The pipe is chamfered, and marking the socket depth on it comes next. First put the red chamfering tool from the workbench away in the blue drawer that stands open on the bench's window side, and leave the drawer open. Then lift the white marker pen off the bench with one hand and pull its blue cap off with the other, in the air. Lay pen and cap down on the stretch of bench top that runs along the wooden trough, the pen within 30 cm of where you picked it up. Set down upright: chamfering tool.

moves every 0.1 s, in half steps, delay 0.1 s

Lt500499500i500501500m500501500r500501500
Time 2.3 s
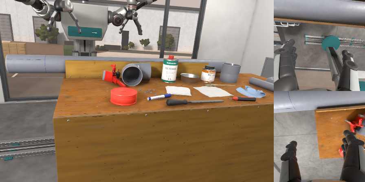C519 R409507506500600500596500530126t500425645i523574647m500574647r477574647e333461546 L490507606500600500404500470126t500576645i523426647m500426647r477426647e534430674

L507506506497500503500t500494500i500506500m500506500r500506500
L518514515493498509500t500488500i500512500m500512500r500512500
L531524527490496512500t500489500i500511500m500511500r500511500
L543532535485496516500t500490500i500511500m500511500r500511500
L540532532485496516500t500493500i500511500m500511500r500511500
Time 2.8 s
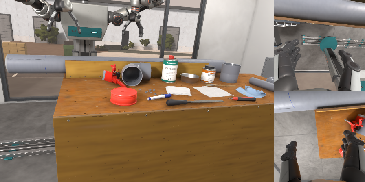C519 R408507506500600500596500530126t500425645i523574647m500574647r477574647e333461546 L494510609494600495405493469111t500565645i523437647m500437647r477437647e539439683

L530526523490496514500t500494500i500511500m500511500r500511500
L523522517492498512500t500494500i500511500m500511500r500511500
L520520514493498509500t500493500i500511500m500511500r500511500e515706499
L523528500493496511500t500492499i500511500m500511500r500511500e496684484
L530540482494492513500t500491499i500511500m500511500r500511500e485622493
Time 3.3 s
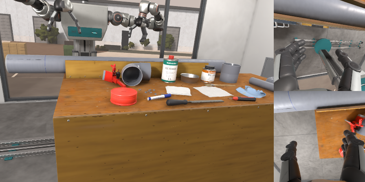C519 R409507506500600500596500530126t500425645i523574647m500574647r477574647e333461546 L502516615480597483408475469085t500556646i523453647m500453647r477453647e548488695

L520534469498492511500t500490500i500512500m500512500r500512500e493540494
L503518463501494504500t500490500i500512500m500512500r500512500e510460486
L496506461506496498500t500490500i500512500m500512500r500512500e516446475
L496504461506496498500t500490500i500506500m500506500r500506500e508500452
L493504452504496500500t500489500i500506500m500506500r500506500e497554418
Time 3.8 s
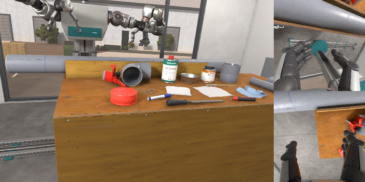C519 R408507506500600500596500530126t500425645i523574647m500574647r477574647e333461546 L505523606474595482412469464052t500542645i523472647m500472647r477472647e548498690

L485506433508496499500t500488500e495552389
L480504418511494496500t500488500e494520376
L477500415512494493500t500495499i500504499m500504499r500504499e493494383
L475500417512496493500i500501500m500500499r500500499e487482392
L476502419511496494500t500498500m500501500r500501500e485470403
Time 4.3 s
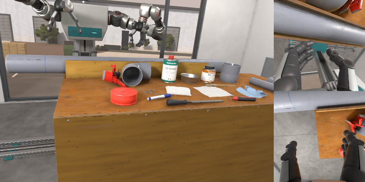C519 R409507506500600500596500530126t500425645i523574647m500574647r477574647e333461546 L500524586477597490413475457033t500529645i523478647m500478647r477478647e547506661

L476504419511496496500t500490498i500503499m500503499r500503499e484460412
L475506417511496496500t500499500i500499500m500499500r500499500e478458414
L474508418509496496500t500499500e470466415
L470510419509496496500e465472419
L469514422509496496500e459474419
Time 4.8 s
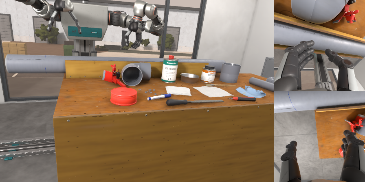C519 R409507506500600500596500530126t500425645i523574647m500574647r477574647e333461546 L494526566481598501414484452030t500525644i523478647m500478646r477478646e540496635

L467516423509496496500e454482423
L465518423507496497500e445494420
L463522424507496495500
L460526427507496497500
L457528431507496497500
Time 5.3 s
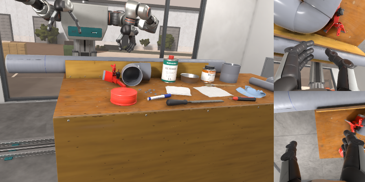C519 R409507506500600500596500530126t500425645i523574647m500574647r477574647e333461546 L484531543485598511415493448031t500526645i523477647m500477646r477477646e526492613

L456528433507496497500
L458528434506496498500
L462528444506498498500
L471522456504498499500
L481516471502498499500
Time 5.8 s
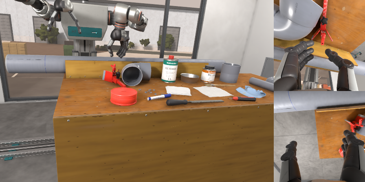C519 R409507506500600500596500530126t500425645i523574647m500574647r477574647e333461546 L474537527487597518417499445031t500526645i523477647m500477646r477477646e505491595

L491508488
hold
hold
L500502500
L498510501
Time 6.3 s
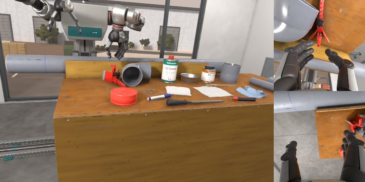C519 R409507506500600500595500530126t500425645i523574647m500574647r477574647e333461546 L471539523487597519417500444031t500526645i523477647m500477646r477477646e499490592

L497526503
L498540507
L498548507
L498548507500502500500
L496544508
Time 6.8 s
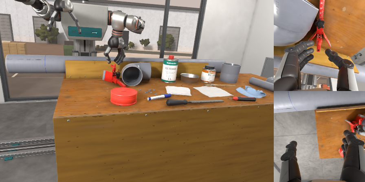C519 R409507506500600500596500530126t500425645i523574647m500574647r477574647e333461546 L470548524487597519417500444031t500526645i523477647m500477646r477477646e500495593

L498532505
L500516504
L501504502
hold
hold
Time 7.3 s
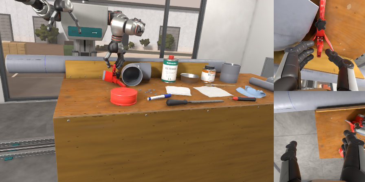C519 R409507506500600500596500530126t500425645i523574647m500574647r477574647e333461546 L470554526488597519417500445031t500526645i523477647m500477646r477477646e501498594

Lt500496500i500505500m500504500r500504500
hold
Lt500496500i500505500m500504500r500504500
Lt500496500i500505500m500504500r500504500
Lt500496500i500505500m500504500r500504500
Lt500496501i500505500m500504501r500504501
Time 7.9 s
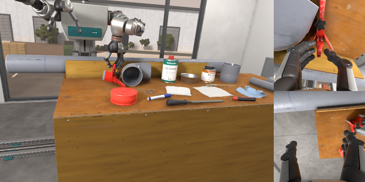C519 R409507506500600500596500530126t500425645i523574647m500574647r477574647e333461546 L470554526488597519416500445022t500521645i523482647m500481646r477481646e501498594

Lt500496500i500500499m500504500r500504500
Lt500495500m500505500r500505500
Lt500495500i500499500m500505500r500505500
Lt500495500m500505500r500505500
Lt500497499i500501500m500502499r500501499
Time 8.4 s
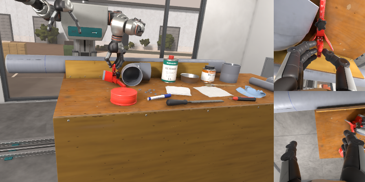C519 R409507506500600500596500530126t500425645i523574647m500574647r477574647e333461546 L470554526488597519417500445011t500516645i523483646m500487647r477487647e501498594

Lt500489495i500506498m500506497r500505497
Lt500481490i500511496m500510495r500510495
Lt500479488i500512495m500512494r500512495
Lt500479489m500513495
hold
L499490498497500499500
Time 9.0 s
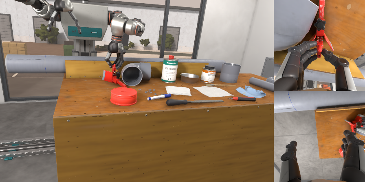C519 R409507506500600500596500530126t500425645i523574647m500574647r477574647e333461546 L470554526488597519417500445007t500513644i523484646m500488646r477489646e501498594

L497470497495500498500
L493452498494500496500
L491444499494500496500
L493438498494500496500
L493434498495500498500
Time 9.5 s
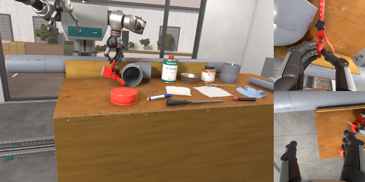C519 R409507506500600500596500530126t500425645i523574647m500574647r477574647e333461546 L469546525490598515417500445007t500513644i523484646m500488647r477489646e502494594

L495424498
L494410502
L494402513499494498500
L497408533499484498500e529440519
L505426554500476500500e551440534
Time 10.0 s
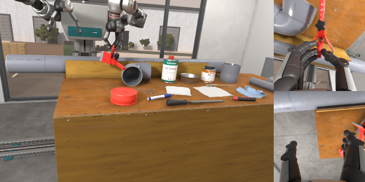C519 R409507506500600500596500530126t500425645i523574647m500574647r477574647e333461546 L468524526491599513418500443007t500513644i523484646m500488647r477489646e503483594

L510452567500470500500e562458545
L510474573500466500500e567484554
L510486573501464502500e562496551
L510490573501464502500
L511492575503466501500
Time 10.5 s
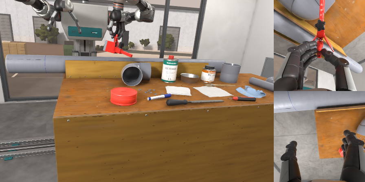C519 R409507506500600500595500530126t500425645i523574647m500574647r477574647e333461546 L469512543488599509437500422007t500513644i523484646m500488647r477489646e519474606

L511492575503466501500
L510492573502466499500
L510494567500468500500
L508494555500474500500
L504496539503482501500t500480490i500512496m500514494r500510497
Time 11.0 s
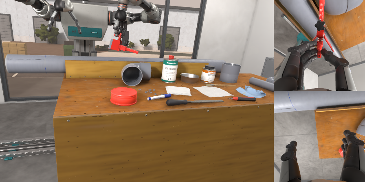C519 R409507506500600500596500530126t500425645i523574647m500574647r477574647e333461546 L472510563486599505465499406007t500513644i523484646m500488647r477489645e533475621

hold
L501498502
hold
L500498500499500498500
hold
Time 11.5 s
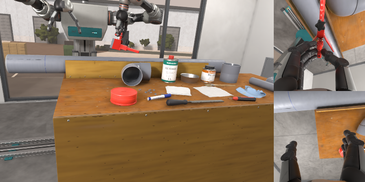C519 R409507506500600500596500530126t500425645i523574647m500574647r477574647e333461546 L473510567484599505472500404007t500513644i523484647m500488647r477489646e535476624

hold
B500502500
B500508500
B500516500
B500526500
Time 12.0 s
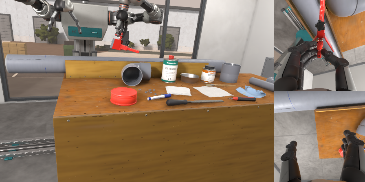C519 R409507506500600500596500530126t500425645i523574647m500574647r477574647e335461546 L473510568485599504472500404007t500513644i523484647m500488647r477489646e536476625

B500535500
B500543500
B500549500
B501555500
B501560500
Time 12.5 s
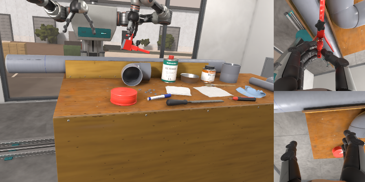C519 R429507512500600500595500530126t500425645i523574647m500574647r477574647e354461552 L493510574485599504472500404007t500513644i523484647m500488647r477489646e556476631

B500564499
B500567499
B500568500
B500568500
B500567500
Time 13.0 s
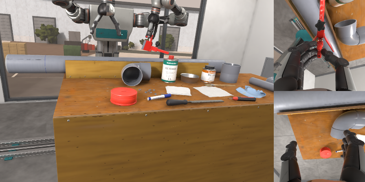C519 R463507523500600500596500530126t500425645i523574647m500574647r477574647e388461563 L527510584485599504472500404007t500513644i523484647m500488647r477489646e590476641

B500564500
B500560500
B500556500
B501550500
B501543500
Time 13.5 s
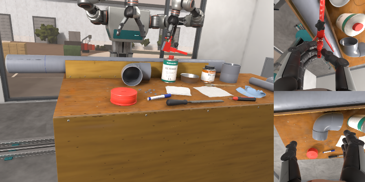C519 R497507533500600500596500530126t500425645i523574647m500574647r477574647e421461573 L561510594485599504472500404007t500513644i523484647m500488647r477489646e623476651

B499535500
B499527500
B501518500
B501509500
hold
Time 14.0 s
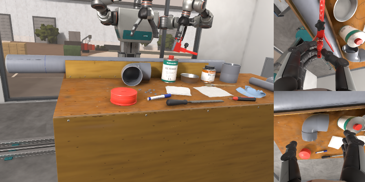C519 R514507539500600500596500530126t500425645i523574647m500574647r477574647e438461578 L578510600484599504472500404007t500513644i523484647m500488647r477489646e640476656

hold
hold
L499496503499500498500
hold
hold
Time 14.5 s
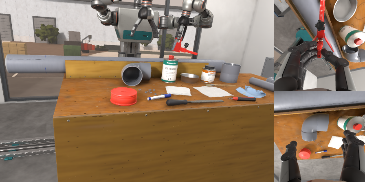C519 R513507538500600500596500529126t500425645i523574647m500574647r477574647e438461578 L578510599485599504472500404007t500513644i523484647m500488647r477489646e640476656

hold
hold
Lm500515493
hold
L516498513499498498500
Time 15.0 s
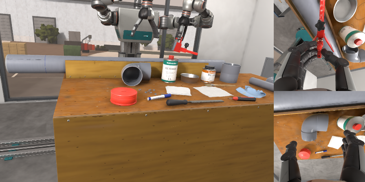C519 R514507538500600500596500529126t500425645i523574647m500574647r477574647e439461578 L578510599485599504472500404007t500513644i523484647m500488647r477489646e640476656

L537500537499494498500
L556500558502490499500
L569498570502488499500
L577500574501488497500
L577502574501488497500
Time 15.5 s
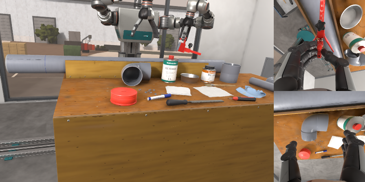C519 R514507538500600500596500530126t500425645i523574647m500574647r477574647e439461578 L590511610485599504479500402007t500513644i523484647m500488646r477489646e648477670

L575502574503486497500
L575500574503486497500
L575500574501488497500
L575500574502488499500
L575500574504488499500
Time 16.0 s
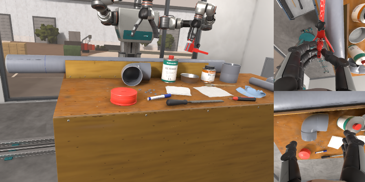C519 R514507538500600500596500529126t500425645i523574647m500574647r477574647e438461578 L611512631486599502491501400007t500513644i523484647m500488646r477489646e656480700

L577500574503488497500
L576500572503486497500
L574502573503486497500
L572508573501488497500
L572516573501488497500
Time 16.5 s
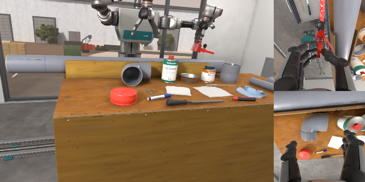C519 R514507538500600500596500529126t500425645i523574647m500574647r477574647e438461578 L632513651486599503504503400007t500513644i523484647m500488646r477489646e654481728

L569530570502488495500e474506578
L561546567502488495500e474512572
L551562558501490497500
L542576550501490497500
L533588541501492497500
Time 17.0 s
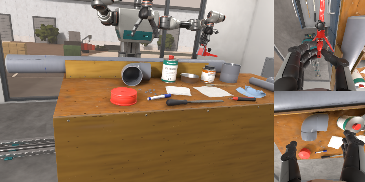C519 R514507538500600500596500530126t500425645i523574647m500574647r477574647e439461578 L649522668487599502514504401007t500513644i523484647m500488646r477489646e646482749

L523592532501494497500
L514596527501494497500e489502521
L511598524e492506514
L512598521499496498500e498504505
L512598521499494498500t500481491i500512495e502504499
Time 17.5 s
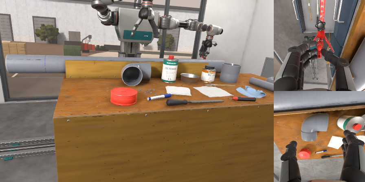C519 R514507538500600500596500529126t500425645i523574647m500574647r477574647e439461578 L656551679487599503521505402007t500513644i523484647m500488646r477489646e642482757

L511598517
L509600514499496498500
L509600507
L508600504499498498500
L507600497499498498500
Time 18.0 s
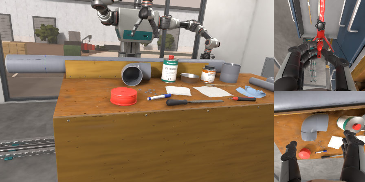C519 R514507538500600500596500530126t500425645i523574647m500574647r477574647e439461578 L659577683487599502524505403007t500513644i523484646m500488646r477489646e645483752

L508602493
L508600486
L506598481
L505600479
L504602482e513552416
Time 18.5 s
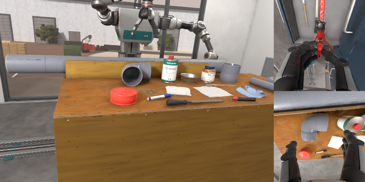C519 R514507538500600500596500530126t500425645i523574647m500574647r477574647e439461578 L662609681487599502525506403007t500514644i523485646m500489646r477489646e652489732

L503602484e505564423
L500602487e497572430
L500600489e489578442
L501600491499498496500
L501588491
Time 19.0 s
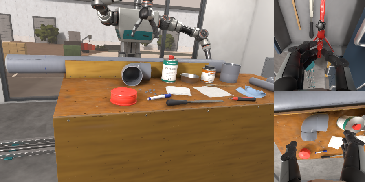C519 R514507538500600500596500530126t500425645i523574647m500574647r477574647e439461578 L663638678487599503525506403007t500514644i523485646m500489646r477489646e653506712

L499568492
L499540496
L499514496
hold
hold
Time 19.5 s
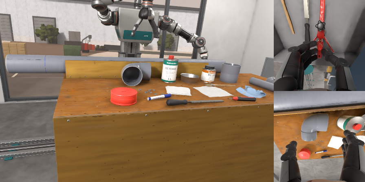C519 R514507538500600500596500530126t500425645i523574647m500574647r477574647e439461578 L663654677488599502526505404007t500514644i523485646m500489646r477489646e648521706

hold
L500500500
L500506500
L499508498
L499508496
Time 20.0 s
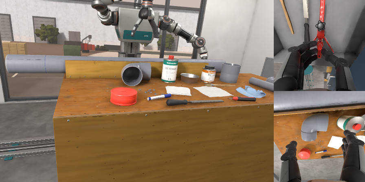C519 R514507538500600500596500529126t500425645i523574647m500574647r477574647e439461578 L663654676488599502526505404007t500514644i523485646m500489646r477489646e647522706

L501508497t500480490m500515493r500508497
L499508498
L499508498
L499508498
L501508497
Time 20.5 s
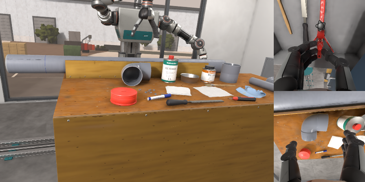C519 R514507538500600500596500530126t500425645i523574647m500574647r477574647e439461578 L663657676488599502526505404007t500514644i523485646m500489646r477489646e646525705

L499508498
L499508498
L500508500
L502508499
L502508499
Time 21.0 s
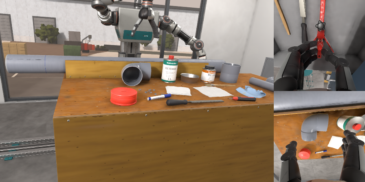C519 R514507538500600500596500530126t500425645i523574647m500574647r477574647e439461578 L663660675488599502526505404007t500514644i523485646m500489646r477489646e644529704

L500510500
L501510502
L500508500
L499508498
L500510500
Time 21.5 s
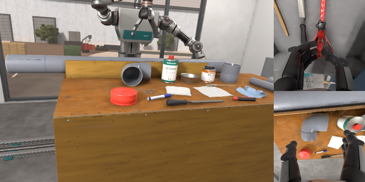C519 R514507538500600500596500530126t500425645i523574647m500574647r477574647e439461578 L663664675489599502526505404007t500514644i523485646m500489646r477489646e642532703

L500496500
L500496500i500510497r500509497
hold
hold
hold
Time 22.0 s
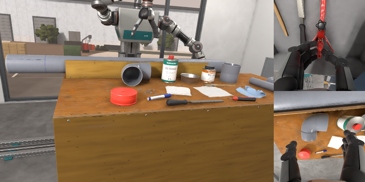C519 R514507538500600500596500530126t500425645i523574647m500574647r477574647e439461578 L663664675489599502526505404007t500514644i523485646m500489646r477489647e642532703

hold
L500500500t500482492i500509497m500513494
L500500500501500502500t500492497i500504499m500506498r500504499
Lt500501500i500499500m500499500r500499500
Lr500499500
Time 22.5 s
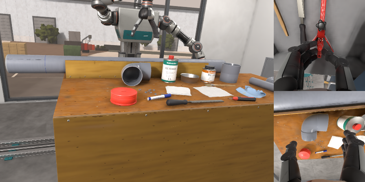C519 R514507538500600500596500529126t500425645i523574647m500574647r477574647e439461578 L663664675488599502526505404008t500514645i523485646m500488646r477488647e641533703

Lt500501500i500498500m500498500r500498500
Lt500501500i500498500m500498500r500498500
Lt500503500i500496500m500496500r500496500
Lt500511500i500491500m500490500r500489500
Lm500490500
Li500495500
Li500499500
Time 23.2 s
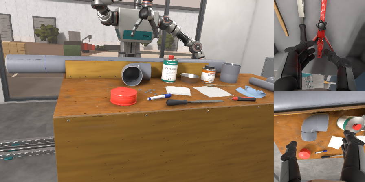C519 R514507538500600500596500530126t500425645i523574647m500574647r477574647e439461578 L663664675488599502526505404023t500521645i523478646m500481647r477480647e641533703

Lt500501500
hold
L502482499
L504456500
L511434502500502500500
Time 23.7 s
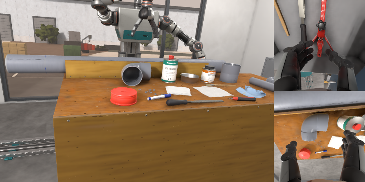C519 R514507538500600500596500530126t500425645i523574647m500574647r477574647e439461578 L663661675488599502526505404034t500527645i523475646m500475647r477476647e643531703

L519422506500504500500t500499500m500501500r500502500
L535420515500512500500t500498499r500502499
L552424525500518500500t500499500r500501500
L563428532500522500500t500498500m500501500r500501500
L567428537500526500500t500494498i500503499m500503499r500503499
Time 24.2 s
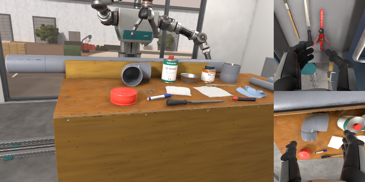C519 R514507538500600500596500530126t500425645i523574647m500574647r477574647e439461578 L673640679490599503516505401032t500526645i523475646m500476647r477477647e651513711

L568426539500526500500t500499500i500501500m500501500r500499500
L570426538500526500500i500501500r500499500
L570426538500526500500t500502501
L570426538499526498500
L570426538499526498500
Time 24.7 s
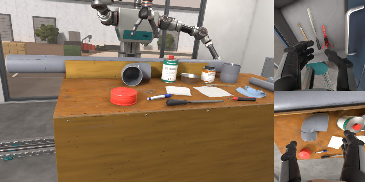C519 R514507538500600500596500530126t500425645i523574647m500574647r477574647e439461578 L690622689492600505493504400029t500524645i523476646m500477646r477477646e653500721

L568426534499526498500
L565422531501528497500
L562418530501530497500
L559414525499532498500
L555410520499534498500
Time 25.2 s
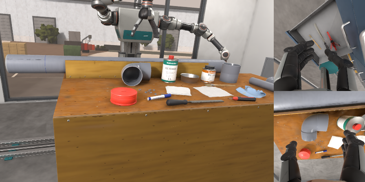C519 R514507538500600500596500529126t500425645i523574647m500574647r477574647e439461578 L710598699496600506464504407029t500524645i523477646m500477647r477477646e653492727

L547408512499536498500
L541408508501536497500
L532410501501536497500
L526410496499536498500
L521412494499536498500
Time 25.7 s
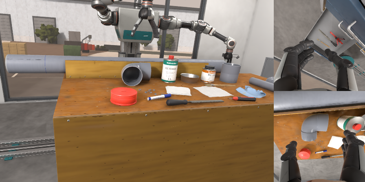C519 R514507538500600500596500529126t500425645i523574647m500574647r477574647e439461578 L722572701500600506434505425029t500524645i523477646m500477647r477477646e652485732

L520414490499536498500
L520418486501536497500
L522422485501536497500
L523428481499536498500
L526434478499536498500
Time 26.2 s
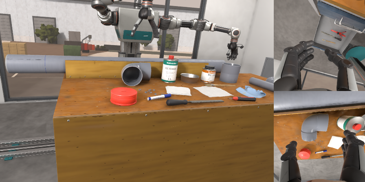C519 R514507538500600500596500529126t500425645i523574647m500574647r477574647e439461578 L728549698504600504413506452029t500524645i523477646m500477647r477477646e652481734

L526442473501536497500
L527450471501534497500
L526460471499530498500
L519472476499524498500
L511484485501514497500
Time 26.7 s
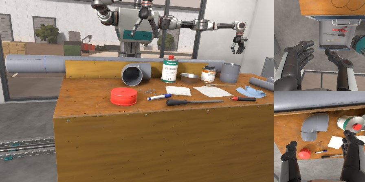C519 R514507538500600500596500529126t500425645i523574647m500574647r477574647e439461578 L735535691507600501402507481029t500524645i523477646m500477647r477477646e654483724

hold
hold
hold
Ri500503499r500503499
Ri500512495r500512495
Ri500518491r500518491
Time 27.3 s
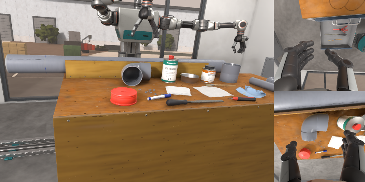C519 R514507538500600500596500530126t500425645i523574647m500574647r477574647e439461578 L736533690508600502401508485029t500524645i523477646m500477647r477477646e655483722

Ri500518490r500518490
Ri500518487r500518487
hold
hold
Ri500503497r500503497
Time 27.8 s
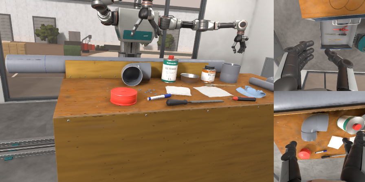C519 R514507538500600500596500530126t500424645i523600632m500574647r477600632e439461578 L736533690508600502401508485029t500524645i523477646m500477647r477477646e655483722

hold
B500500497
B500498491
B500497483
B500495475
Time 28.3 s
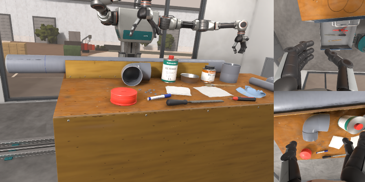C519 R512507538500600500596500528126t500424645i523602629m500574647r477602629e437461579 L735534687508600501401508486029t500524645i523477646m500477647r477477646e655483720

B500493467
B500492459
B501491452
L500498500 B501489446
B501487440
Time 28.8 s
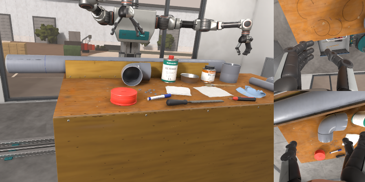C519 R481507536500600500599500513126t500424645i523602629m500574647r477602629e416461587 L725534648508600500400508502029t500524645i523477646m500477647r477477646e652483696

B503487434
B504486430
B504484426
B506484423
B507484421
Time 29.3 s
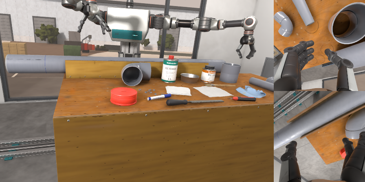C519 R430507542500600500599500486126t500424645i523602629m500574647r477602629e381461607 L695534586508600498404508528029t500524645i523477646m500477647r477477646e637483653

B508484420
B510484419
B510484419
B510486420
B511487422
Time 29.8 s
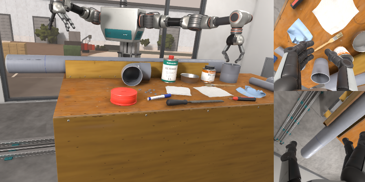C519 R374507563500600500590500457126t500424645i523602629m500574647r477602629e348461640 L639534523507600496417508556029t500524645i523477646m500477647r477477646e605483606

B512488425
B512490428
B511491432
B510492437
B510494443
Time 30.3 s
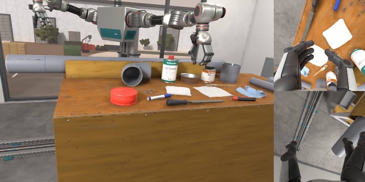C519 R332507593500600500575500434126t500424645i523602629m500574647r477602629e328461675 L576534482506600494436508576029t500524645i523477646m500477647r477477646e565483570

B509496450
B507496457
B506496463
B505498470
B504499479
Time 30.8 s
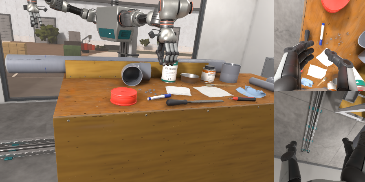C519 R312507616500600500562500422126t500424645i523602629m500574647r477602629e322461700 L533533464505600493450508586029t500524645i523477646m500477647r477477646e535483552

B502499487
hold
hold
hold
hold
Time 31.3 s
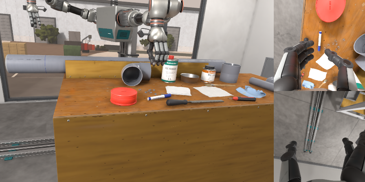C519 R309507621500600500560500420126t500424645i523602629m500574647r477602629e321461705 L525533462504600493453508588029t500524645i523477646m500477647r477477646e528483549

hold
hold
R500510500e500510500 L500510500e500510500
R500524500e500524500 L500524500e500524500
R500538500e500538500 L500538500e500536500
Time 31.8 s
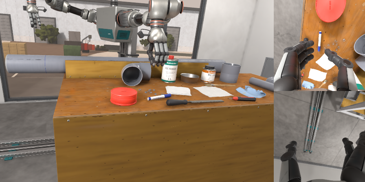C519 R309508621500600500560500420126t500424645i523602629m500574647r477602629e321461705 L525534462504600493453508588029t500524645i523477646m500477647r477477646e528483549

R500548500e498546501 L500550500e500544500
R500554500e498548501 L500554500e503546501
R500548500e500544500 L500546500e500542500
R500542500e500542500 L500540500e500542500
R500538500e500542500 L500540500e500544500
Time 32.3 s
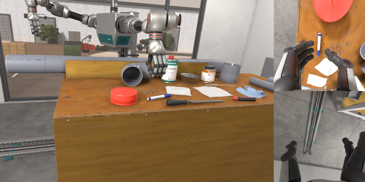C519 R309522621500600500560500420126t500424645i523602629m500574647r477602629e321473705 L525548462504600493453508588029t500524645i523477646m500477647r477477646e528495549

R500534500e502538499 L500538500e500542500
R500524500e502530499 L500524500e500534500
R500510500 L500508500
hold
hold
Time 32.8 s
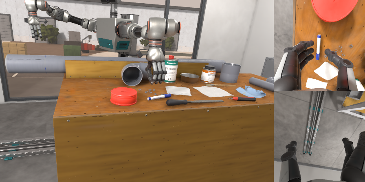C519 R309528621500600500560500420126t500424645i523602629m500574647r477602629e321482705 L525555462504600493453508588029t500524645i523477646m500477647r477477646e528504549

hold
hold
L514510493505498502500
L524522489508498505500
L516546492508498505500
L507562495
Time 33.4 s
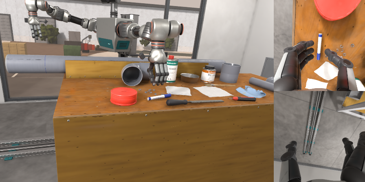C519 R309528621500600500560500420126t500424645i523602629m500574647r477602629e321482705 L528557461502600496452504588029t500524645i523477646m500477647r477477646e522504546

L504556499
L504542499
L502522499
hold
L500500500
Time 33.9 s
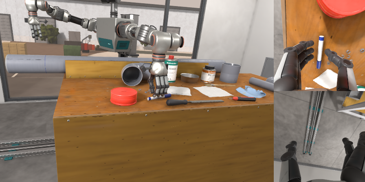C519 R309528621500600500560500420126t500424645i523602629m500574647r477602629e321482705 L529569460501600498452502587029t500524645i523477646m500477647r477477646e516508543

hold
L500502500
L503512501
L503520501
L503520501
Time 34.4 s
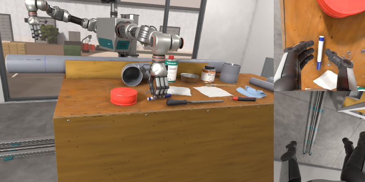C519 R309528621500600500560500420126t500424645i523602629m500574647r477602629e321482705 L529571460501600498452502587029t500524645i523477646m500477647r477477646e517509544

L502518499
L500516500
L498514501
L500510500
hold
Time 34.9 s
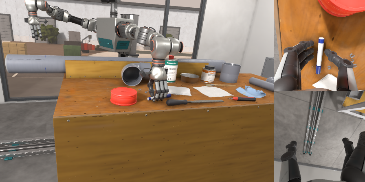C519 R308528621500600500560500420126t500424645i523602629m500574647r477602629e321482705 L529575461501600498452502587028t500523644i523477646m500477647r477477646e516511544

hold
Lt500502501
Lt500499501i500502501m500503500r500502500
Lt500497501i500504501m500505500r500505500
Lt500497501i500504500m500505500
Lt500496500i500506500m500505500r500505500
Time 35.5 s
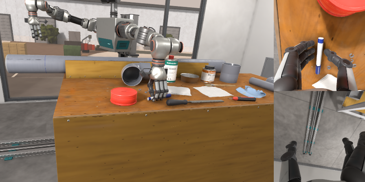C519 R308529621500600500560500420126t500424645i523602629m500574647r477602629e321482705 L529575461501600498452502587024t500522645i523479647m500480647r477480646e516511543

Lt500495500i500506500m500505500r500505500
Lt500495500i500505500m500505500r500505500
Lt500495500i500506500m500505500r500505500
Lt500495500i500506500m500505500r500505500
Lt500494500i500506500m500505500r500505500
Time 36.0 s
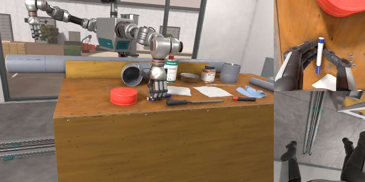C519 R308528621500600500560500420126t500424645i523602629m500574647r477602629e321482705 L529575461501600499452502587014t500519645i523487647m500487647r477487647e516511543

Lt500497500i500506500m500505500r500505500
Lt500498499i500501499m500501499r500501499
Lt500492497i500503498m500503498r500503498
Lt500485494i500506497m500506497r500505497
Lt500481492i500508497m500508497r500507497
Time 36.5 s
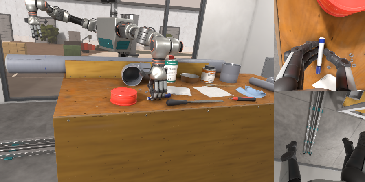C519 R308529621500600500560500420126t500424645i523602629m500574647r477602629e321482705 L529575461501600499452502587011t500519645i523490647m500490646r477490646e516511543

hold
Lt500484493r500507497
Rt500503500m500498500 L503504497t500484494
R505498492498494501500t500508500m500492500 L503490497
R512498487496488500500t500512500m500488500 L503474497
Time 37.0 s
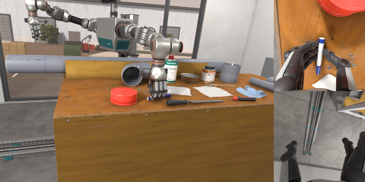C519 R309528621500600500560500420126t500426645i523602629m500572647r477602629e321482705 L529575461501600498452502587010t500517644i523490647m500490646r477490646e516511543

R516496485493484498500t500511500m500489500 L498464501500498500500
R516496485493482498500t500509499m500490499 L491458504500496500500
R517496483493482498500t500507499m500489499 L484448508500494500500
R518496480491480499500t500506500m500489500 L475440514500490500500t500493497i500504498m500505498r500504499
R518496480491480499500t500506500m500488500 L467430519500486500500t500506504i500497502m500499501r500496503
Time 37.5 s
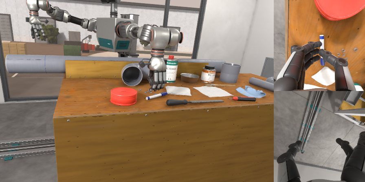C519 R313527616502600493572494431095t500441645i523602629m500553646r477602629e321483704 L527563462501600498448502586000t500507641i523498644m500493645r477496643e521507545

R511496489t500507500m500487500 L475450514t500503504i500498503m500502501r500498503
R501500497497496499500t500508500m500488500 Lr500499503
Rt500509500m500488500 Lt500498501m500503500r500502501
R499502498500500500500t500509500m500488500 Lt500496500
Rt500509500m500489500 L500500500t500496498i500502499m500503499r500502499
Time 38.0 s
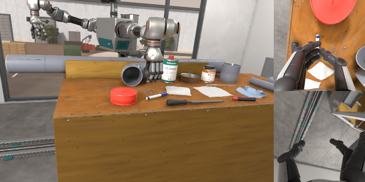C519 R315527614503599490577491437070t500449645i523602629m500537647r477602629e321484704 L523555464501600498444502583000t500510645i523496647m500494647r477495647e526504548

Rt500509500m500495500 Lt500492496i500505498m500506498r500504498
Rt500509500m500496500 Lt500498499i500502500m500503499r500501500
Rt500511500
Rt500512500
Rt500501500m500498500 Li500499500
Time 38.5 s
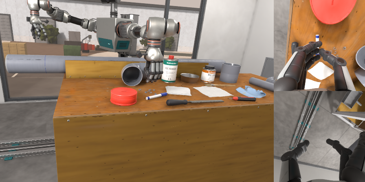C519 R315527614503599490577492437046t500464645i523602629m500527647r477602629e321484704 L523555464501600498444502583000t500508644i523498646m500493647r477497646e526504548

Rt500504499i500498502m500491498r500498502 Lm500504499
Rt500503499i500501500m500499500r500501500
Rt500504499i500500501m500497499r500500501 L506504498500498500500t500499500i500499500m500502499r500499500
Rt500510498i500497503m500491497r500497503 L519514495503492501500t500506500i500492500m500495499r500492500
Rt500504500i500500499m500503500r500500499 L526530495503490503500t500513501i500483501m500488500r500486501
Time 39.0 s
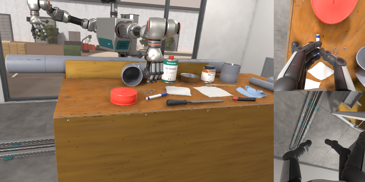C519 R315527614503599490577492437036t500469645i523603629m500523646r477603629e321484704 L523555464501600498444502583000t500508645i523497646m500493647r477497646e526504547

Ri500501499m500506502r500501499 L518552496t500516500i500483500m500490499r500486500
Rt500499501 L508560499500498500500i500486500m500488500r500486500
L504550500r500491500
Rm500501500 L502534499
hold
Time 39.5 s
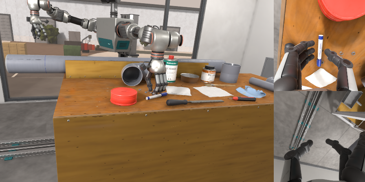C519 R315527614503599490577492437036t500472645i523603629m500526647r477603629e321484704 L527568463500600500440500580028t500524645i523478646m500479647r477478647e523508546

hold
hold
L500500500
L500506500
L501516502500498500500
L501520502500496500500
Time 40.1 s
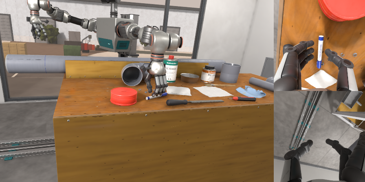C519 R315527614503599490577492437036t500472645i523603629m500526647r477603629e321484704 L527570463500600500440500580030t500525645i523477646m500477647r477477647e522509546

L503520501
L500518500
L500516500
L500512500
L500506500
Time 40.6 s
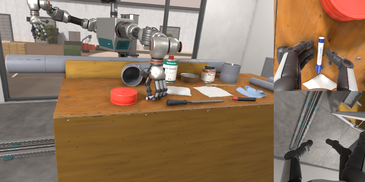C519 R315527614503599490577492437036t500472645i523603629m500526647r477603629e321484704 L527575463500600500438500579030t500525645i523477646m500477647r477477647e522511546

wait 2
Lt500496500i500504500m500505500r500505500
hold
Li500504500m500505500
Lt500496500i500504500m500505500r500505500
Lt500496500i500504500m500505500r500505500
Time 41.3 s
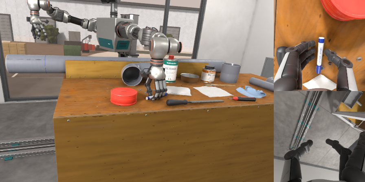C519 R315527614503599490577492437036t500472645i523603629m500526647r477603629e321484704 L527575463500600500438500579023t500522645i523480646m500481647r477480647e522511546

Lt500496500i500504500m500505500r500505500
Lt500496500i500505500m500505500r500505500
Lt500496500m500505500r500505500
Lt500496500i500505500m500505500r500505500
Lt500496500i500505500m500502500r500505500
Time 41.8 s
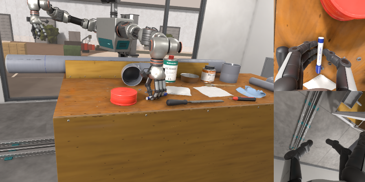C519 R315527614503599490577491437036t500472645i523603629m500526647r477603629e321484704 L527575463500600500438500579013t500518645i523486646m500487647r477487647e522511546

Lt500501500i500505500m500500499r500502500
Lt500497499i500501499m500502499r500502499
Lt500491496i500503498m500506498r500505498
Lt500484494i500506497m500508497r500507497
Lt500483493i500507497m500508497r500508497
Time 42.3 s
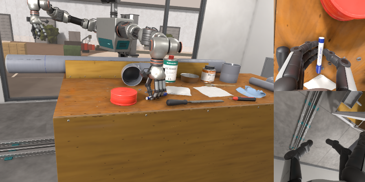C519 R315527614503599490577492437036t500472645i523603629m500526647r477603629e321484704 L527575463500600500438500579011t500518645i523489646m500489646r477489647e522511546

Lt500485494
R503500497500498500500 L499498498m500508497
R506498493497494499500 L499484498
R509498490496490500500 L500468500
R511498489496488500500 L497460503500498500500
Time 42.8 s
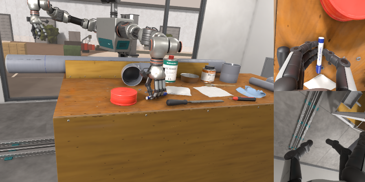C519 R316527613503599489578491439036t500472645i523603629m500526647r477603629e321484704 L527574463500600500438500579009t500517644i523489646m500489646r477490646e522511546

R514496486494484500500 L491456505500496500500
R515496484493484498500 L482450509500494500500
R515496484493484498500 L471438515500490500500
R515496484493482498500 L463422520500486500500
R516496485493482498500 L452416525503484501500
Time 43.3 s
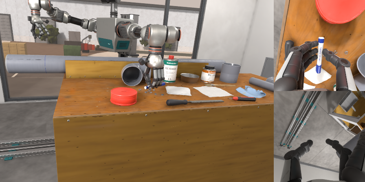C519 R319526610506599485585488449036t500472645i523603629m500526647r477603629e321485703 L524562465500600500435500576009t500517644i523489646m500489646r477490646e528506548

R516498485493484498500 L438424528503480501500
R515498484493484498500 L424440531500476500500
R515496482493482498500 L414454532500474500500
R515496484492482501500 L406466535503472501500
R513498484492484501500 L402480535503472501500
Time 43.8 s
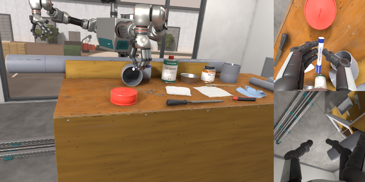C519 R324525605510597480593483467036t500472645i523603629m500526647r477603629e322487701 L505541473500600499421501561009t500516644i523489646m500489646r477490646e531502550

R513498484493484498500 L400486535501472502500
R515496484493484498500 L397488534501472502500
R515496484493484498500 L400490535503470501500
R515498484493482498500e504498492 L400490535503470501500
R515498484493482498500 L401490537501472502500
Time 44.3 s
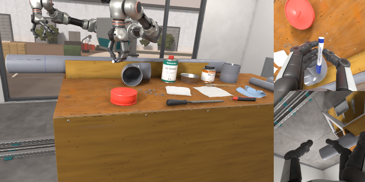C519 R328524600514596475597481483036t500472645i523603629m500526647r477603629e322488698 L478536483500600499407501537009t500516644i523489646m500489646r477490646e524504547

R516496485493484498500 L402492541501474502500
R516496485493484498500 L405492544503474501500
R515496484493484498500 L406492546503474501500
R515496482493484498500 L407494548500474500500e451502484
R515496484494482500500 L408494550500474500500e452494486
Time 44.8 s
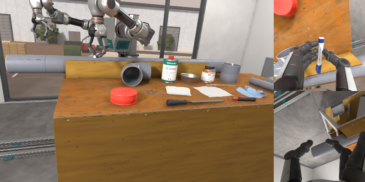C519 R332523596520594472598479501036t500472645i523603629m500526647r477603629e323489696 L451534495500600500401500511009t500516644i523489646m500489646r477490647e512507542

R516496485492482501500 L409494553501476502500e455486487
R515496484491484499500 L410496557501476502500e455482489
R513496484493484498500 L413496558501476502500e451482489
R513498484493482498500e505502492 L413498558503478501500e446482493
R515498484493482498500e508508486 L415498559502478499500e444478493
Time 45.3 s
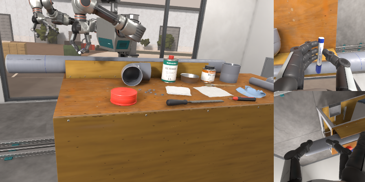C519 R337521591526592469596479518036t500472645i523603629m500526647r477603629e325490692 L426532510500600499401500488009t500516644i523489646m500489646r477490647e498504539

R515496484493484498500 L417498563500480500500e443482496
R515496484493484498500 L418498565501480502500e442480498
R515496484494484500500 L418498567501480502500e436480500
R517498483494484500500 L419498569501480502500e435488503
R515496484493484498500 L419500569501480502500e432480506
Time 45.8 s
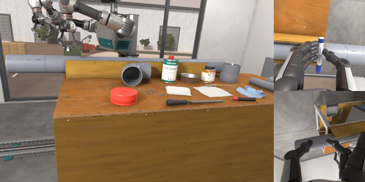C519 R341521587532589468591480535036t500472645i523603629m500526647r477603629e327492688 L403532527501600499405500468009t500516644i523489646m500489646r477490647e481498538

R515496484493482498500 L420500566501480502500e431484509
R515496484491482499500 L421500568503480501500e426488513
R515496484493484498500 L421500568503482501500e421492517
R513498484493486498500 L421500568500482500500
R510498488494488500500 L426500564500482500500
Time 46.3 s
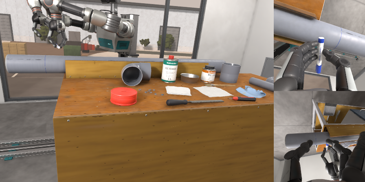C519 R345519582538587468584482551036t500472645i523603629m500526647r477603629e330492683 L381532546500600500413500451009t500516644i523489646m500489646r477490647e461494541

R509498490496490500500 L437500554501484502500
R508498493497492499500 L456500538501490502500
R505500496498496501500 L481500518m500509496
hold
hold
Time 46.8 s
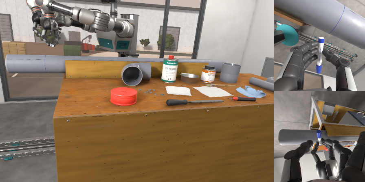C519 R348519580541585468579483559036t500472645i523603629m500526647r477603629e332493680 L367532559500600500419501441009t500516644i523489646m500489646r477490647e446494546

hold
B501500502
L500500500500498500500 B502499508
L499500498 B505498518
B508497529
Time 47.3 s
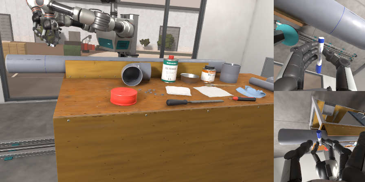C519 R348519578541585468579484559036t500472645i523603629m500526647r477603629e332493679 L368532558500600500420500440009t500517644i523489646m500490646r477490646e447494546

B511496538
B514495547
B516493555
B517491562
B519489567
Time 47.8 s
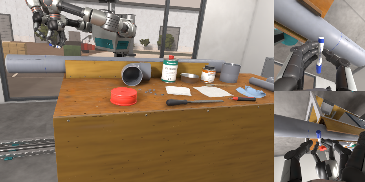C519 R359519563545585474570484569036t500472645i523603629m500526647r477603629e329493657 L381532545500600500429500429009t500517644i523489646m500490646r477490646e464494544

B520488572
B520486576
B520484578
B520482579
B518481578
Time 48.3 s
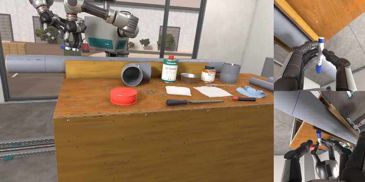C519 R389519536551585489546483587036t500472645i523603629m500526647r477603629e331493621 L415532526500600500454500411009t500517644i523489646m500490646r477490646e492494549

B517481576
B515482573
B512482569
B510483563
B509484557
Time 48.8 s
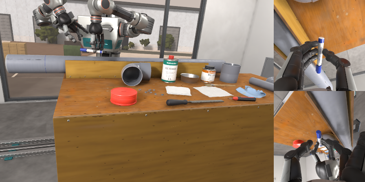C519 R418519524552585503522483596036t500472645i523603629m500526647r477603629e342493589 L446532521500600500478500402009t500517644i523489646m500490646r477490646e516494566

B507486549
R499500498 B505489540
B503492531
B502494522
B501497511
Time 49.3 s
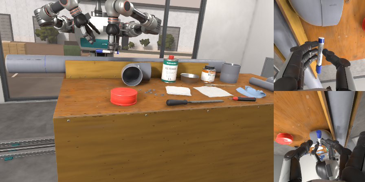C519 R442519523550585513502483599036t500472645i523603629m500526647r477603629e353493573 L470532525500600500498500400009t500517644i523489646m500490646r477490646e528494581

hold
hold
hold
hold
R511518502
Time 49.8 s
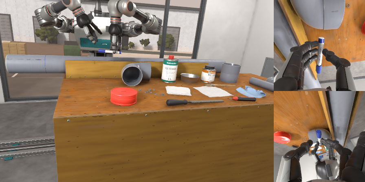C519 R444519523550585514500484599036t500472645i523603629m500526647r477603629e354493571 L472532526500600500500500400009t500517644i523489646m500490646r477490646e529494583

R521534505
R526542505
R526544505
R522540507500498500500
R517532506
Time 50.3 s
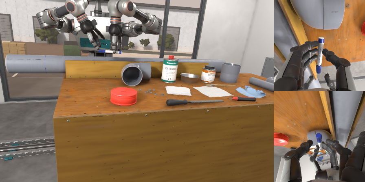C519 R448526524550585514500483599036t500472645i523603629m500526647r477603629e357498571 L472532526500600500500500400009t500517644i523489646m500490646r477490646e529494583

R510518505
R504504500
hold
R500500500
Rt500503500m500497500 Lt500484494i500509497m500511496r500510496
Rt500505500m500495500 Lt500482492i500510496m500512495r500511495
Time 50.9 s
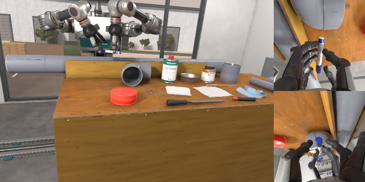C519 R452532525550585515500484599036t500472645i523603629m500526647r477603629e358501571 L472532526500600500500500400009t500517644i523489646m500490646r477490646e529494583

Rm500495500
Rt500505500m500495500 Lt500481492
Rt500505500m500495500
Rt500505500m500495500
Rt500505500m500495500
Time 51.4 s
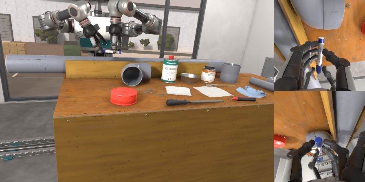C519 R452532525550585514500484599022t500479645i523603629m500518647r477603629e358501571 L472532526500600500500500400009t500516644i523489646m500490646r477490646e529494583

Rt500505500m500495500
Rt500501500m500499500
Rt500507497i500498502m500488495r500498502
Rt500515493i500494505m500476488r500494505
Rt500520490m500469483
Ri500494505r500494505
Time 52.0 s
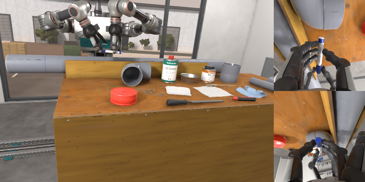C519 R452532525550585515500484599014t500483644i523599632m500514646r477599632e358501571 L472532526500600500500500400009t500516644i523489646m500490646r477490646e529494583

Rt500519491i500494505r500494505
Ri500494505r500494505
R496500500i500493505r500493505 L504500500
R491500499 L509500501
R483500500 L517500500
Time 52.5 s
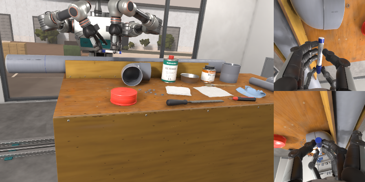C519 R451532525550585515499483599013t500483644i523590639m500514646r477590639e358501571 L472532526500600500500500400009t500516644i523489646m500490646r477490646e530494583

R477500500t500514494i500498501m500481491r500498501 L522500500
R474500499t500505499i500497501m500494498r500497501e474494499 L525500499
R472500500i500497501m500493498r500497501e474496499 L528500500
R481500501t500497504i500516488m500504505r500516488 L519500499r500509497
Rt500499503 L506500500
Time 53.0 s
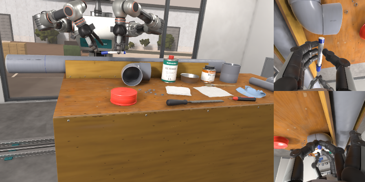C519 R445532525550585514500484599000t500490642i523586641m500504643r477586641e352500571 L479532527500600500500500400009t500516645i523490646m500490646r477491646e533494585

Rt500501502i500513490m500501503r500513490
Rt500504501m500498501
Rt500497500m500506500
Rt500490500m500512500
Rt500485500m500517500
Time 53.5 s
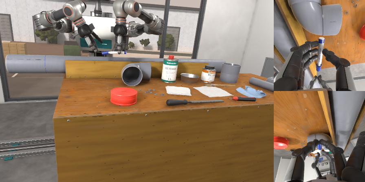C519 R445532525550585514500484599002t500489645i523602629m500509647r477602629e351501571 L479532526500600500500500400009t500516645i523490646m500490646r477491646e534494585

Rt500485500m500515500
hold
hold
hold
hold
R504500500502500499500
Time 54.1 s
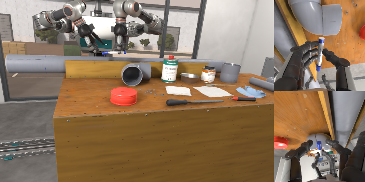C519 R445532525550585514500484599035t500473645i523603629m500525647r477603629e351501571 L479532526500600500500500400009t500516645i523490646m500490646r477491646e534494585

R516504498511498500500
R533508496519498499500
R544510496525496499500
R545512496525496499500
R540510498523498500500
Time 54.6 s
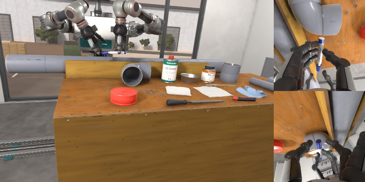C519 R451533525550582527497471596036t500472645i523603629m500526647r477603629e364501571 L479532526500600500500500400009t500516645i523490646m500490646r477491646e534494585

R530508500517498500500
R515504501
R504502500501500502500
Lm500513494r500508496
R497500499500500500500
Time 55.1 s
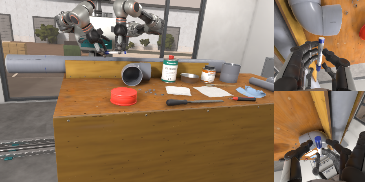C519 R457535525550578538495459591036t500472645i523603629m500526647r477603629e383497576 L479532526500600500500500400009t500516645i523490646m500490646r477491646e534494585

Rt500505500m500496500
R501500497t500504499i500499500m500495499r500499500
Rt500501500i500500499m500499500r500500499
Rt500505500i500501500m500496500r500501500
Rm500496500
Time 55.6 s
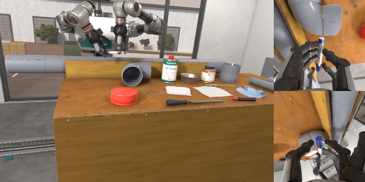C519 R457535525550578538495459591030t500475645i523601630m500522646r477601630e385497576 L479532526500600500500500400009t500516645i523490646m500490646r477491646e534494585

Rt500505500m500495500
Rt500505500m500495500
Rt500505500m500496500
Rt500505500m500495500
Rt500505500m500495500
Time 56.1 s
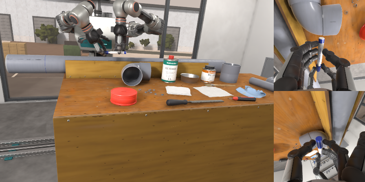C519 R457535525550578538495459591019t500481645i523603629m500517646r477603629e385497576 L479532526500600500500500400009t500516645i523490646m500490646r477491646e534494585

Rt500502499m500497499
Rt500507497i500496503m500488495r500496503
Rt500512494i500494505m500480490r500494505
Rt500514494i500494505m500478490r500494505
Rt500514494i500494505r500494505
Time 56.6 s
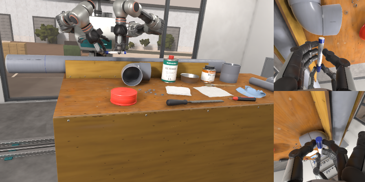C519 R457535525550578538495459591012t500484645i523599632m500514646r477599632e385497576 L479532526500600500500500400009t500516645i523490646m500490646r477491646e534494585

Ri500494505r500494505
R497500499i500493505r500493505
R491500499i500493504r500493504 Lr500507498
R480502499i500493504r500493504
R468504499i500493504r500493504
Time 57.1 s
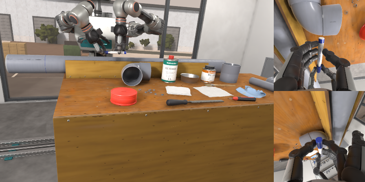C519 R457535525550578538495459591011t500485644i523591638m500514646r477591638e383497576 L479532526500600500500500400009t500516645i523490646m500490646r477491646e534494585

R460506500i500493504r500493504
R458504501i500493503r500493503e439510485
R464504501
R481502501i500496502r500496502
hold
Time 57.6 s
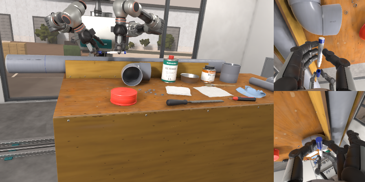C519 R446536525550578538496459591011t500485644i523579644m500514646r477579644e368501572 L479532526500600500500500400009t500516645i523490646m500490646r477490646e534494585

hold
hold
R498506490494506502500 L498508477498498501500
R499514479489512506500 L497520452497496503500
R499522468486516507500 L494530432497494503500
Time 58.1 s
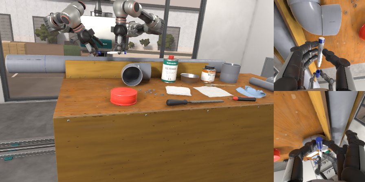C519 R446536524550578537496459591011t500485644i523577645m500514646r477577645e366502572 L479532526500600500500500400009t500516645i523490646m500490646r477490646e533494585

R503526463482520509500 L495538419495492504500
R502530461480522510500 L495540412493492505500
R500532460480522510500 L495542412493492505500
R500544460480522510500 L494550417493492505500
R500558461480522510500e491516499 L495558423493492503500
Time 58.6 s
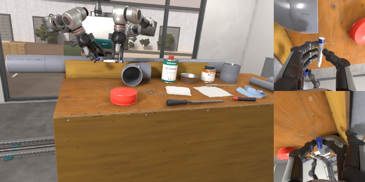C519 R446543515547587516515474595011t500485644i523577646m500514646r477577646e364503571 L478541505495600497507497400009t500516645i523490646m500490646r477490646e518498577

R502574471486516507500 L495572442493494503500
R501586485491510505500 L496586461494496502500
R502584493494504502500 L499588479
R501570497 L499578492
R500552500 L500558500
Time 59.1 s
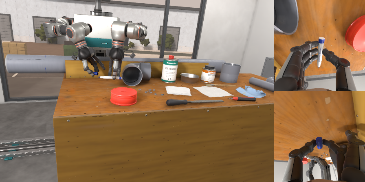C519 R446564507542591499530487595011t500485644i523577646m500514646r477577646e364512572 L476563489493600493513494401009t500516645i523490646m500490646r477490646e504506573

R501536502 L501540502
R500524500 L500528500
R500520500 L500522500
R498512501 L500512500
hold
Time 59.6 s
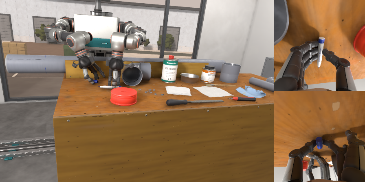C519 R446574507542591498530488595011t500485644i523577646m500514646r477577646e365518573 L476574489493599492513493401009t500516645i523490646m500490646r477490646e504512573

hold
hold
R500500500500500500500
hold
hold
hold
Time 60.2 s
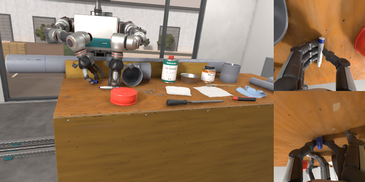C519 R446574507542591497530489595011t500485644i523577646m500514646r477577646e364518573 L476574489493599492513493401009t500516645i523490646m500490646r477490646e504512573

Rt500508497m500486494 Lt500488495i500505498m500508496r500505498
Rt500501499m500498499 Lt500498500i500501500m500501500r500501500
Rt500499500m500501500 Lt500501500i500499500m500499500r500499500
Rt500498500m500501500 Lt500501500i500498500m500499500r500498500
Rt500498500m500501500 Lt500501499i500497500m500498500r500498500
Rt500497500m500501500 Lt500502499i500497500m500497500r500497500
Rt500491501i500508496m500507500r500508496 Lt500508500i500489501m500490500r500490500
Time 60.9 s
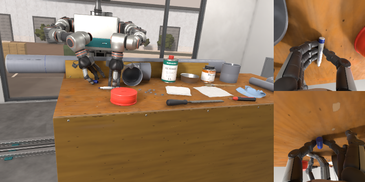C519 R446574507542591498530489595016t500483644i523577646m500517647r477577646e364518573 L476574489493599492513493401013t500519645i523488646m500488646r477488647e504512573

Rt500488501i500514492m500508500r500514492 Li500487500m500490500r500490500
Rt500487501i500519488r500519488 Lt500504500i500487500r500492500
Rt500489501i500515490r500515490 Li500489500
R499504498t500491501i500511492r500511492 Li500493501
Ri500507495r500507495 Lr500499500
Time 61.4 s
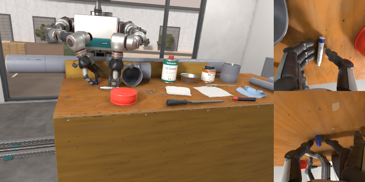C519 R446574507542590497530489595034t500473644i523595635m500525647r477595635e364518573 L476574489493599492513493401029t500525645i523475646m500478647r477478647e504512573

R499498498 L499496498
R499480498503500501500i500502498r500502498 L499478498i500498501
R500458500t500500501i500501499r500501499 L500458500i500502501
R498438501t500504500 L500444504i500505500
R494428500t500506500 L497434510i500505500
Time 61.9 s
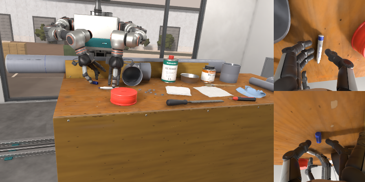C519 R446569506542591498530488595040t500467645i523602630m500525647r477602630e364515572 L476569489493599492513493401030t500525645i523472647m500477647r477477647e505510573

R490420497 L495428515
R485416495e492448495 L494428519
R485414495 L493428522
R486420497 L494432524
R489436498 L494446519
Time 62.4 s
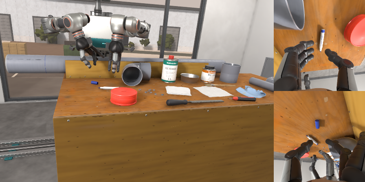C519 R443547506542591498530488595034t500473645i523603629m500525647r477603629e362503571 L475550493493599492513493401030t500525645i523476647m500477647r477477647e511501574

R492458496 L496466512
R497482497 L500486504
R499496498
hold
L498500501
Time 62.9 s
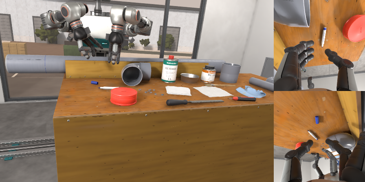C519 R441537505542591498530488595034t500473645i523603629m500525647r477603629e362498571 L474542496493599492513493401030t500525645i523477647m500477647r477477647e513497575

hold
hold
hold
hold
hold
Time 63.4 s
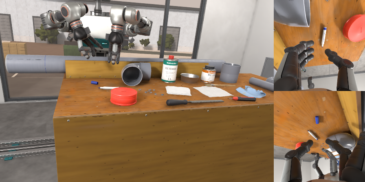C519 R441537505542591498530488595034t500473645i523603629m500525647r477603629e362498571 L474542496493599492513493401030t500525645i523477647m500477647r477477647e513497575

hold
hold
hold
hold
hold
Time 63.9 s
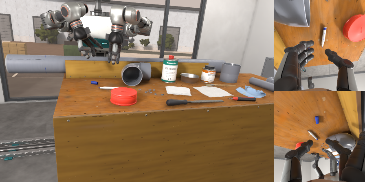C519 R441537505542591498530488595034t500473645i523603629m500525647r477603629e362498571 L474542496493599492513493401030t500525645i523477647m500477647r477477647e513497575

done
